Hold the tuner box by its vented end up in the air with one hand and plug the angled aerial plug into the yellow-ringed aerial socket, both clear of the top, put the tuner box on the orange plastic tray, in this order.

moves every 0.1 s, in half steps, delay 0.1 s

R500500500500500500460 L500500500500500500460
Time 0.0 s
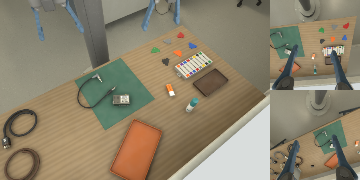C559 R439614376500600500595500532124e356558369 L530618396500600500595500532124e588564455

R506504495500506497460 L496504498500494500460
R516512488501518494460 L486508495498484501460
R534528472502538489460 L472518489500464503500
R557544455504562482480 L454528482498444504460
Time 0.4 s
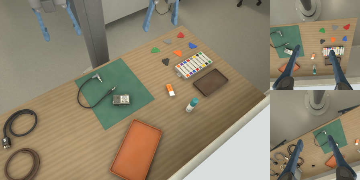C559 R440615375502600500596498527085e356559369 L529618395500600500593500536098e588565454

R577558440508584477500 L438540477498422507460
R592568429513598470500 L424548472499406508460
R599576422519606468500 L416554470498394511460
R604578418522610466500e534624499 L409556468498390511478
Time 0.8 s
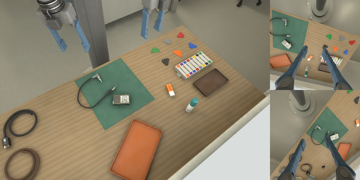C559 R452624366514599502597486482075e359570367 L520625392497600498570503572044e585570447

R605578417528612467500e539628506 L408556466500388513500
R605578417532612466500 L409556468502388513500
R604580418538610467500 L411556467502386513500e450586443
R604582418541606467500 L411556467504386515500e443590447
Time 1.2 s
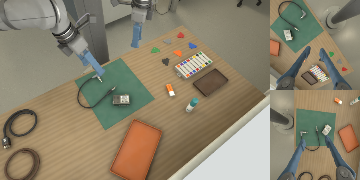C559 R468637353533594503566479427075e366589367 L505634386493600496515505599036e579581436

R596588424543596471500 L409556468504388515500e440594453
R584594432540584473500 L409556468505388516500e436594458
R563594448532564479500 L412554468506392515500e435586463
R541584467519542486500 L419550471508398517500e441566467
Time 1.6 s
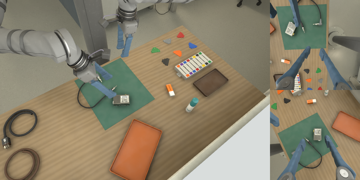C559 R483651341548588504518494402075e376606371 L491643381489599493454501589036e570595428

R521564482510522493500 L432542476508416514500e454544475
R508542491502510496500 L448532481506436511500e468522481
R503524498 L466520488503458508500e480510487
R500512500499502498500
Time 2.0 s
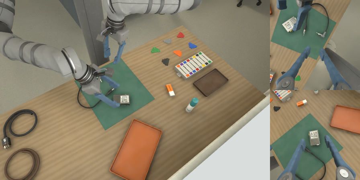C559 R487661338552585503504500400075e380615375 L480649377485599491420493559036e561604423

hold
hold
hold
R500502500500500500489 L500500500
R500512503
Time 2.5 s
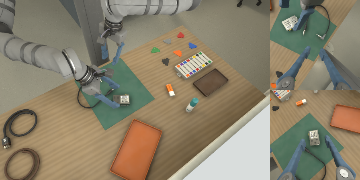C559 R487662338553585502504500400075e379617376 L478650377484598490416492554036e560604422

R498524504500498500500
R496542505
R496550505
R498548504
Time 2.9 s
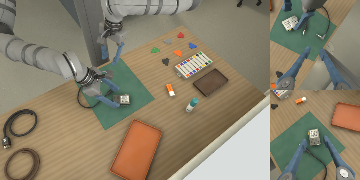C559 R487666338553585502504500400064e379618376 L478650377484598490416492554036e560604422

R500536503
R500522500
R500512500
hold
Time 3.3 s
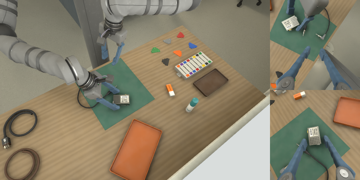C559 R487672339553585502505500400064e379621378 L478650377484598490416492554036e560604422

hold
R500500500500500500460
R500500500500500500460
R500500500500500500460
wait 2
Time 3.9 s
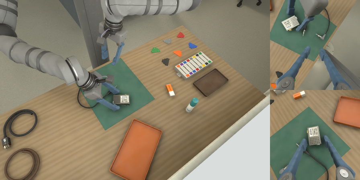C559 R487672339553585502505500400053e379621378 L478650377484598490416492554036e560604422

R500500500500500500460
R500500500500500500490
R500500500500500500490
R500500500500500500490
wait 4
R500484500
R500464500 L500500500500498500500
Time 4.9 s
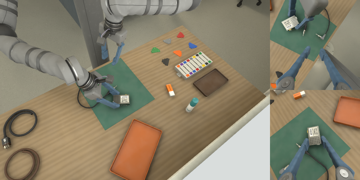C559 R487672339553585503505500400044e379621378 L478650377484598490416492554036e560604422

R496430495501500494500 L496502498501488502500
R493404490500502487500e476478488 L493502498502476503500
R483398478501504472500e455498503 L485504494506452505500e490504493
R475410466502504459500e441522521 L480506493510430507500e487500490
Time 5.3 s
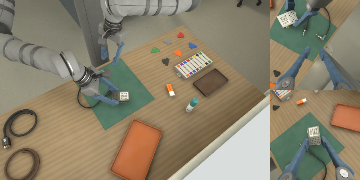C559 R486661338556583502504500400044e377618376 L478650377484598490413491548036e560605422

R467430459502506449500 L473508490514408512500e484496485
R465444456501506447500 L469508488516394515500e479504486
R470456463501506454500 L466510488518386517500e479506486
R476468471501504464500 L466510488519382516500e476506485
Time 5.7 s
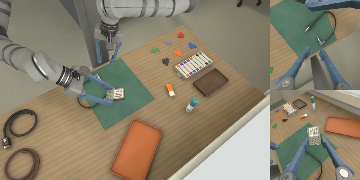C559 R481649331577563501501500400044e367624382 L473652375483598489402482491036e556605420

R484480479501504474500 L466510488519382516500e478504484
R490488487 L466508488519382516500e478504484
R495494494500502493500 L466508488520382517500e479504486
L466510488520382517500e478506487
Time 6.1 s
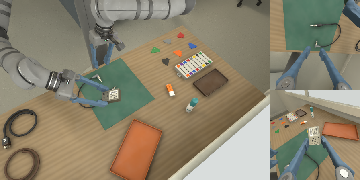C559 R479646329584555500499500400044e365627385 L468653373482598488425479438036e554606418

L466510488522382519500e478506487
L466510488522384519500e478506487
L466510488522384519500e476506488
L466510488522384519500e471520491
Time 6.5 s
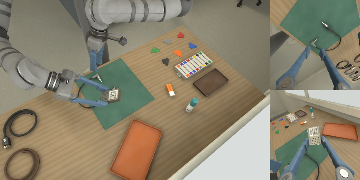C559 R479646329584554499499500400044e364627385 L462655371480597487488485402036e549607415

L466520488522388519500
L469532488520398517500
L477544492515424514500
L486550495510452507500
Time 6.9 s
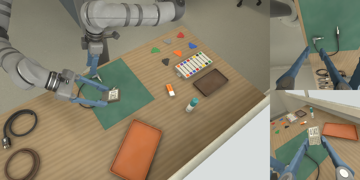C559 R479646329584554499499500400044e364627385 L457659369478597486545497410036e543614416

L494542499505476504500
L497530500
L499518498
hold
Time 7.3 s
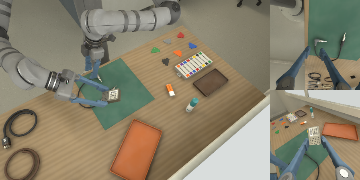C559 R479646329584554499499500400044e364627385 L456665369478597487554500416036e542619418

hold
hold
hold
L498512501500498500500
L498526501500496500500
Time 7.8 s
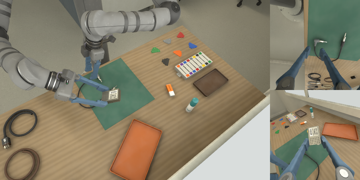C559 R479646329584554499499500400044e364627385 L456665369478597486554500416036e542619418

L498538501
L498544501500496500500
L500538500
L500532500
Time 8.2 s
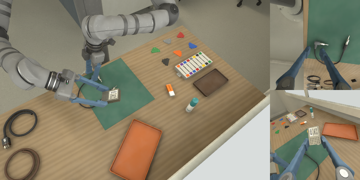C559 R479646329584554499499500400044e364627385 L456671369478597486555500417036e541621419

L500520500
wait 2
L500506500500500500490
L500506500500500500490
L500506500500500500490
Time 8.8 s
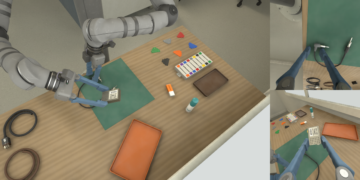C559 R479646329584554499499500400044e364627385 L456673369479597486556500417036e541623420

hold
L500506500500500500473
hold
hold
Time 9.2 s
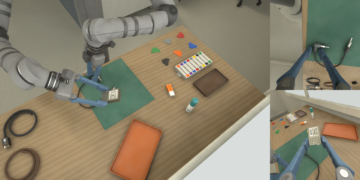C559 R479646329584554499499500400044e364627385 L456674369479597486556500417026e541623420

hold
hold
hold
hold
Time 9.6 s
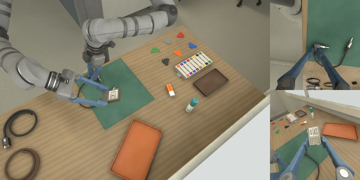C559 R479646329584554499499500400044e364627385 L456674369479597486556500417009e541624421

hold
L500488500
L500468500
L506434495500504507500
L514410492499510516500
L529410486499520528500
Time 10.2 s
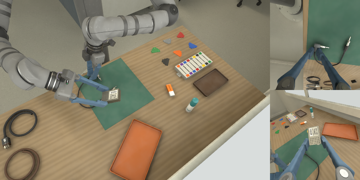C559 R479646329584554499499500400044e364627385 L456670369478596486556500417009e541622420

L538424481497528537500
L548440477496532545500
L551450475493534548500
L554452475490532550500
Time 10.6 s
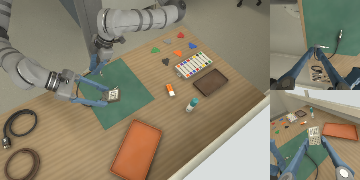C559 R479646329584554499499500400044e364627385 L462656366457590490541509409009e552621426

L554452475488532551500
L553452473487530552500
L553452473484528552500
L553452473482526553500
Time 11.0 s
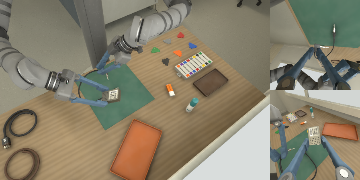C559 R479646329584554499499500400044e364627385 L470649362435576494524513404009e557622432

L555450474479524553500
L553452471478522551500
L549454466479518548500
L538464457483514538500
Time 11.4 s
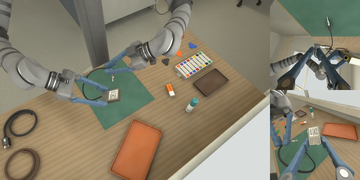C559 R479646329584554499499500400044e364627385 L479641357414551499505506400009e559624436

L525478449491508524500
L511488454494504512500
L505496466
L501498482
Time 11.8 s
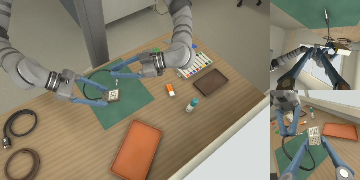C559 R479646329584554499499500400044e364627385 L483637351408538501499501400009e557622432

hold
hold
hold
hold
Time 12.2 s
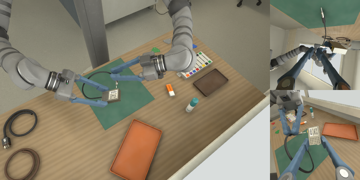C559 R479646329584554499499500400044e364627385 L483637348408538500499500400009e556621430

hold
L500500493
L498500487503500500500
L499498478
L499498476
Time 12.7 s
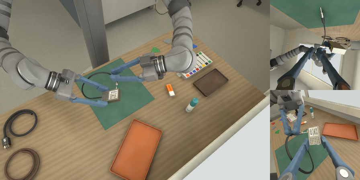C559 R479646329584554499499500400044e364627385 L483637347408538501500501400009e555621429

L499500476
L500500477
L499500478
L500500480
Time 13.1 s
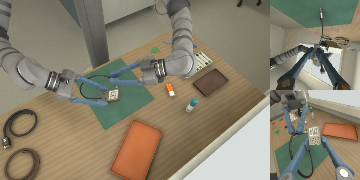C559 R479646328584554499499500400044e364627385 L483637343407538501499501400009e553618425

L500500480
L500500477
L500500477
L499500476
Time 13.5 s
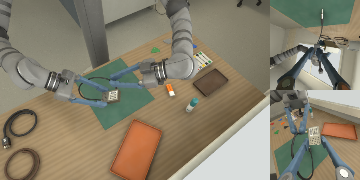C559 R478646328584554498498500400044e364627385 L483637341407538501499502400009e551617423

L500500473
R503498510 L500500470
R505498514499494498500 L501500467
L501500467
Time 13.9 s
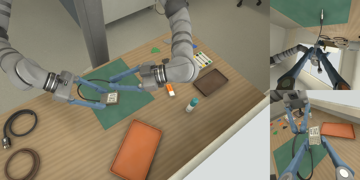C559 R477646326584555497496500400045e364627385 L483637337407538502499503400009e549614419

L499500466
L499500466
L497500470
L496498481
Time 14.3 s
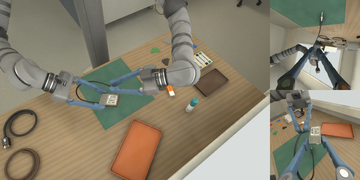C559 R477645326584554496495500400046e364627385 L484637334408538502499503400003e547612417

R502500506499496498490 L496500501
R498500501500498500490 L500500510
R500500500500498500490
hold
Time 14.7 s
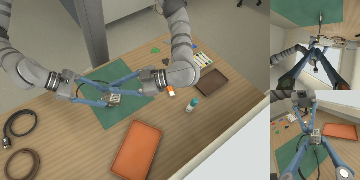C559 R478646329584554499499500400045e364627385 L483637333408538501499501400000e546612416

hold
hold
L508502497496504501520
L517504492493510500540
L524506489490514503540
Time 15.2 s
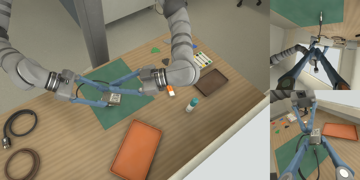C559 R479646329584554500500500400045e364627385 L484637334407538501499500400000e546611416

L528506487487516502540
L524504489490514503540
L517502492491510502540
L510502497496506501540
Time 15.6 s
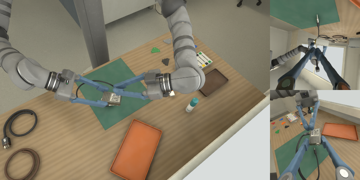C559 R479646329584554500500500400045e364627385 L487638332407537506491494401000e543606411

L504500499497502500540
L503500500500500500540
L502500499500500500540
L502500499500500500540
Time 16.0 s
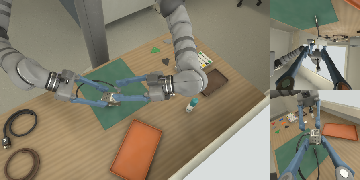C559 R479646328584554500500500400045e364627385 L489638331407536507489492401054e541604409

L500500500500500500526
hold
hold
hold
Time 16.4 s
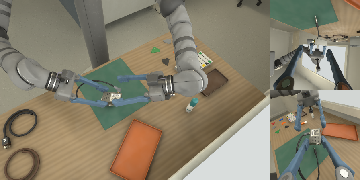C559 R479646329584554500500500400045e364627385 L489638331407536507489492401090e541604409

hold
L499512498
L498524497502500499500
L495538496
L495546496503502500500
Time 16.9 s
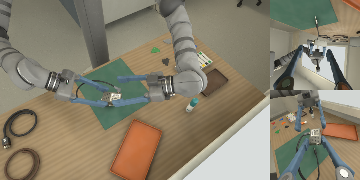C559 R479646329584554500500500400045e364627385 L489639331407536507489492401090e540604409

L496544495
L496536495
hold
hold
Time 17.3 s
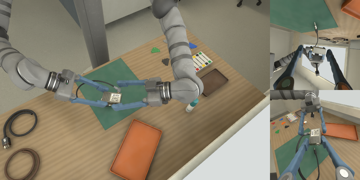C559 R479646328584554500500500400045e364627385 L488646331407536508489494401090e530601403

hold
L500502500502500499488
hold
hold
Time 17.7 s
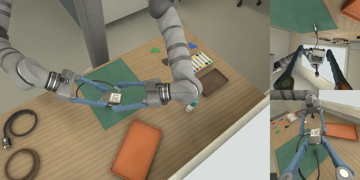C559 R479646328584554500500500400045e364627385 L488647330407536508489494401090e529601403

hold
hold
L500500500500500500460
L500500500500500500460
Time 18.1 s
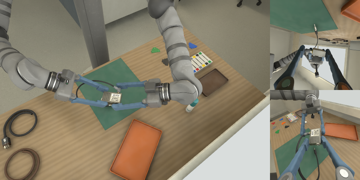C559 R479646328584554500500500400045e364627385 L488647331407536509489494401074e529600403

L500500500500500500460
L500500500500500500460
L500500500500500500460
L501500502500500500460
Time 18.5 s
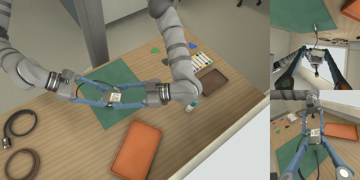C559 R479646329584554500500500400045e364627385 L488647330407536508489494401067e529600403

hold
hold
hold
hold
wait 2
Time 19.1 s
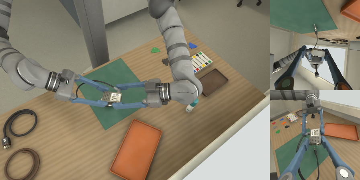C559 R479646329584554500500500400045e364627385 L488647330407536508489494401067e529601403

hold
hold
hold
hold
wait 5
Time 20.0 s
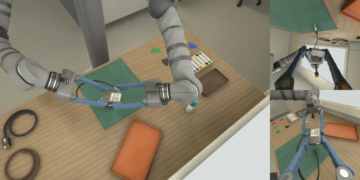C559 R479646329584554500500500400045e364627385 L488647330407536508489494401067e529601403

hold
hold
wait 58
L498500501500500500517
hold
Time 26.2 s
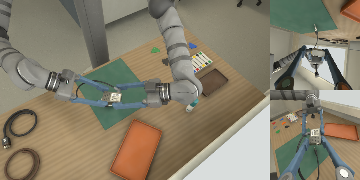C559 R479646329584554500500500400045e364627385 L488647330407536508489494401067e529601403

hold
hold
L501500502
hold
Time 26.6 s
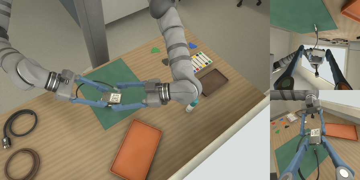C559 R479646328584554500500500400045e364627385 L488647330407536508489494401084e530601403

L503496500
L512486499
L522472499
L538452504
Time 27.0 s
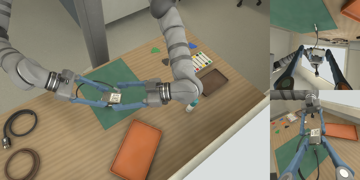C559 R479646328584554500500500400045e364627385 L488646330407536508489494401084e531601404

L548436514
L554424532
L554420552
L553418568
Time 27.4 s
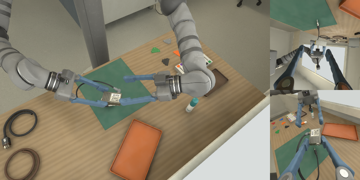C559 R479646328584554500500500400045e364627385 L497635334407537508489494401084e546602411

L554416579
L548424574
L538438561
L523460540
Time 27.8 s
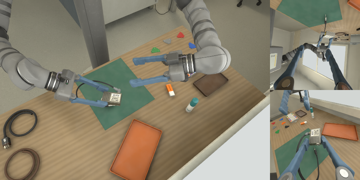C559 R479646329584554500500500400045e364627385 L504624344407537507490494401084e559604421

L511478522
hold
hold
hold
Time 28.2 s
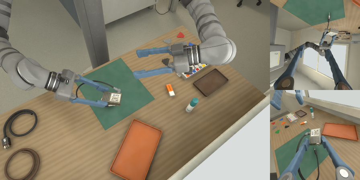C559 R479646329584554500500500400045e364627385 L506620348407536508489494401084e564604426

hold
R505498486500504500500
R513496470501510502500
R527492443502518503500
R540490416504528505500
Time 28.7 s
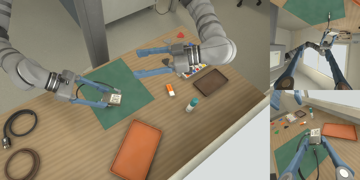C559 R480645326584554498497500400045e367626384 L506620348407536508489494401084e564604426

R552486389504536505500
R559484371502544503500
R562482362501546502500
R563482361502548499500e611466475
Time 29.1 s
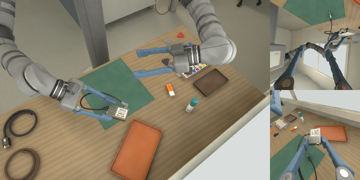C559 R486644311581556486481502402045e376622379 L506620348407536508489494401084e564604426

R564492368500546497500
R560506383501544494500
R550534423499532496500
R538558467498520497500
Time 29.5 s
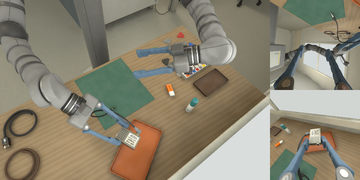C559 R496642290576556468458504409045e394616375 L506620348407536508489494401084e564604426

R530574503
R526576525
R528572534
R529568539500502500500
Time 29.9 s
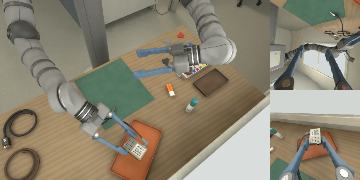C559 R502654288574555461451504413045e403620379 L506620348407536508489494401084e564604426

R529564539
R523564535
R517558527
R510552517
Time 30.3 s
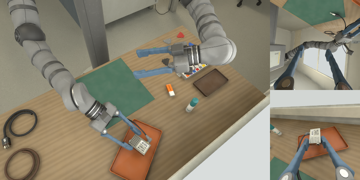C559 R507664294574555460450504413045e405625383 L506620348407536508489494401084e564604426

R506540508
R502532503
R501518502
hold
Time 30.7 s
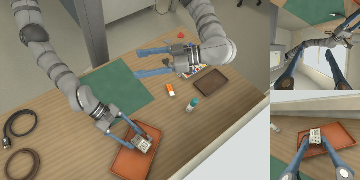C559 R508670295574555460450504413045e406626384 L506620348407536508489494401084e564604426

hold
hold
R500504500500500500511
hold
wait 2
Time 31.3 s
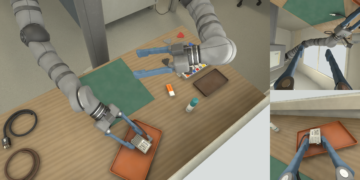C559 R508671295574554460450504413047e407626385 L506620348407536508489494401084e564604426

hold
hold
R496500501
R491488504
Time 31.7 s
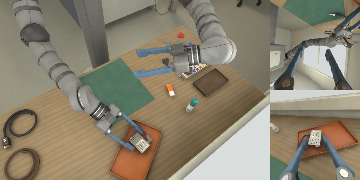C559 R508671295574554460450504413056e407626385 L506620348407536508489494401084e564604426

R480466510e468512501
R469438515
R457414519
R448396524
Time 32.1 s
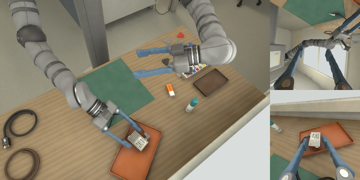C559 R505665297574555460450504414056e402628385 L506620348407536508489494401084e564604426

R442386526502498499519
R442384526
R450398523
R460420517
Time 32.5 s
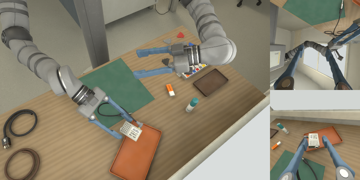C559 R496648301574555460450504413057e389628383 L506620348407536508489494401084e564604426

R474446512500500500500
hold
hold
hold
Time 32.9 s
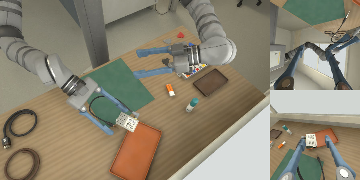C559 R492639303574555460450504413075e382625381 L506620348407536508489494401084e564604426

hold
R500498500
hold
hold
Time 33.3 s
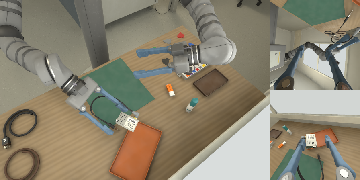C559 R492639303574555460450504413075e382625381 L506620348407536508489494401084e564604426

hold
hold
hold
hold
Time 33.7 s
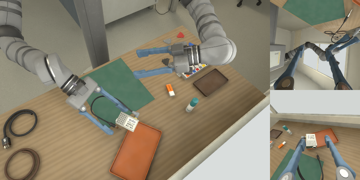C559 R492639303574555460450504413075e382625381 L506620348407536508489494401084e564604426

hold
hold
hold
hold
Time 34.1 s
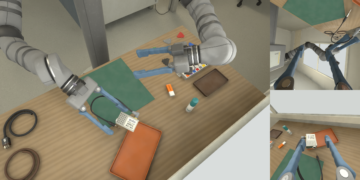C559 R492639303574555460450504413075e382625381 L506620348407536508489494401084e564604426

hold
hold
hold
R504506495
R508512491
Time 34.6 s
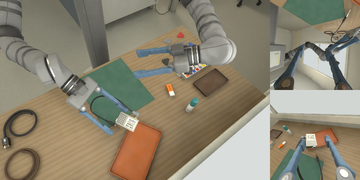C559 R492639303574555460450504413075e382625381 L506620348407536508489494401084e564604426

R515524484
R519532478e532506503
R523540473
R526542471
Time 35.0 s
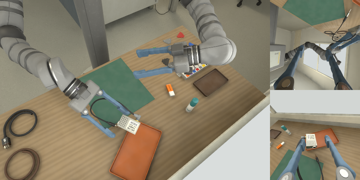C559 R494642300574555460450504413075e385625381 L506620348407536508489494401084e564604426

R527546470
R527544470
R527546470
R526546468
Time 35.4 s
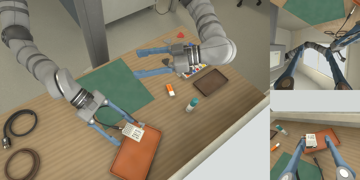C559 R498650295574555461450504413075e394624381 L506620348407536508489494401084e564604426

R526546468
R527544470
R524544475
R520544483
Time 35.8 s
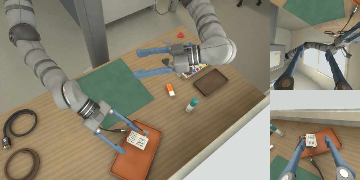C559 R502656290574555461451504413075e401622380 L506620348407536508489494401084e564604426

R513540490
R509536498
R504534502
R504532505
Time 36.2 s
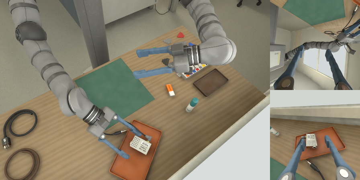C559 R505663288574555460450504413075e407621381 L506620348407536508489494401084e564604426

R504530505
R504526505
hold
R501508502
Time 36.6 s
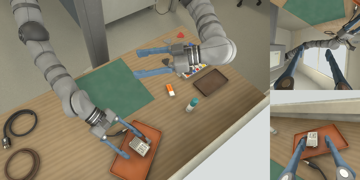C559 R505668289574555460450504413075e409622382 L506620348407536508489494401084e564604426

hold
hold
hold
R491498504
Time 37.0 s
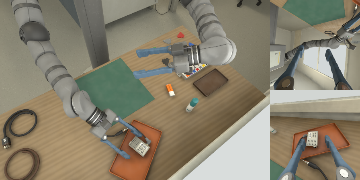C559 R506669289574555460450504413075e409622382 L506620348407536508489494401084e564604426

R482494509
R468486507
R460480500
R452470486
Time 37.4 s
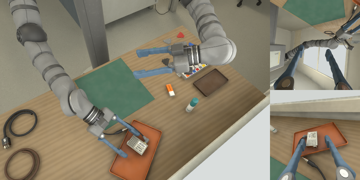C559 R502667290573555460450504414075e403624382 L506620348407536508489494401084e564604426

R448464474
R449464468
R459468471
R471478481
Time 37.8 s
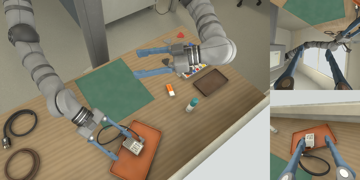C559 R494662286574555460450504413075e397623380 L506620348407536508489494401084e564604426

hold
hold
R499500498
hold
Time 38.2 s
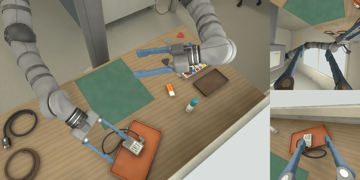C559 R492661285574555460450504413075e396622379 L506620348407536508489494401084e564604426

hold
R500486500
R497468500e493498498
R489438506
R481414512
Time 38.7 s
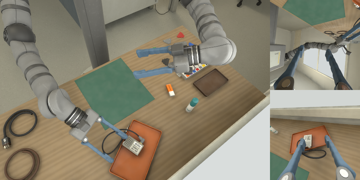C559 R492658285574555460450504413075e396622379 L506620348407536508489494401084e564604426

R470398523
R463396530
R464412532
R471432524
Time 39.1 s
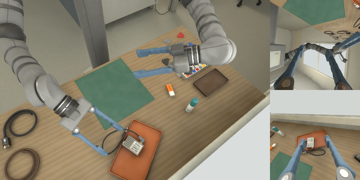C559 R486641289573555460450504414075e385620377 L506620348407536508489494401084e564604426

R482460516
hold
hold
hold
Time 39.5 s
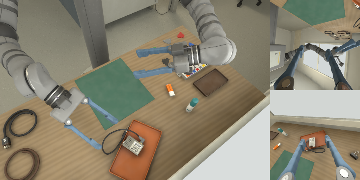C559 R484636291574555460450504414075e381619377 L506620348407536508489494401084e564604426

hold
hold
hold
hold
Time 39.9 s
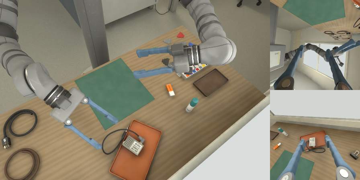C559 R484636291574555460450504413075e381619377 L506620348407536508489494401084e564604426

hold
hold
hold
hold
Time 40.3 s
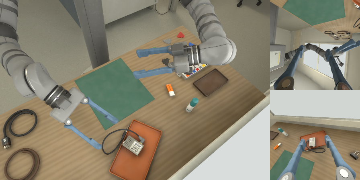C559 R484636291574555460450504413075e381619377 L506620348407536508489494401084e564604426

done
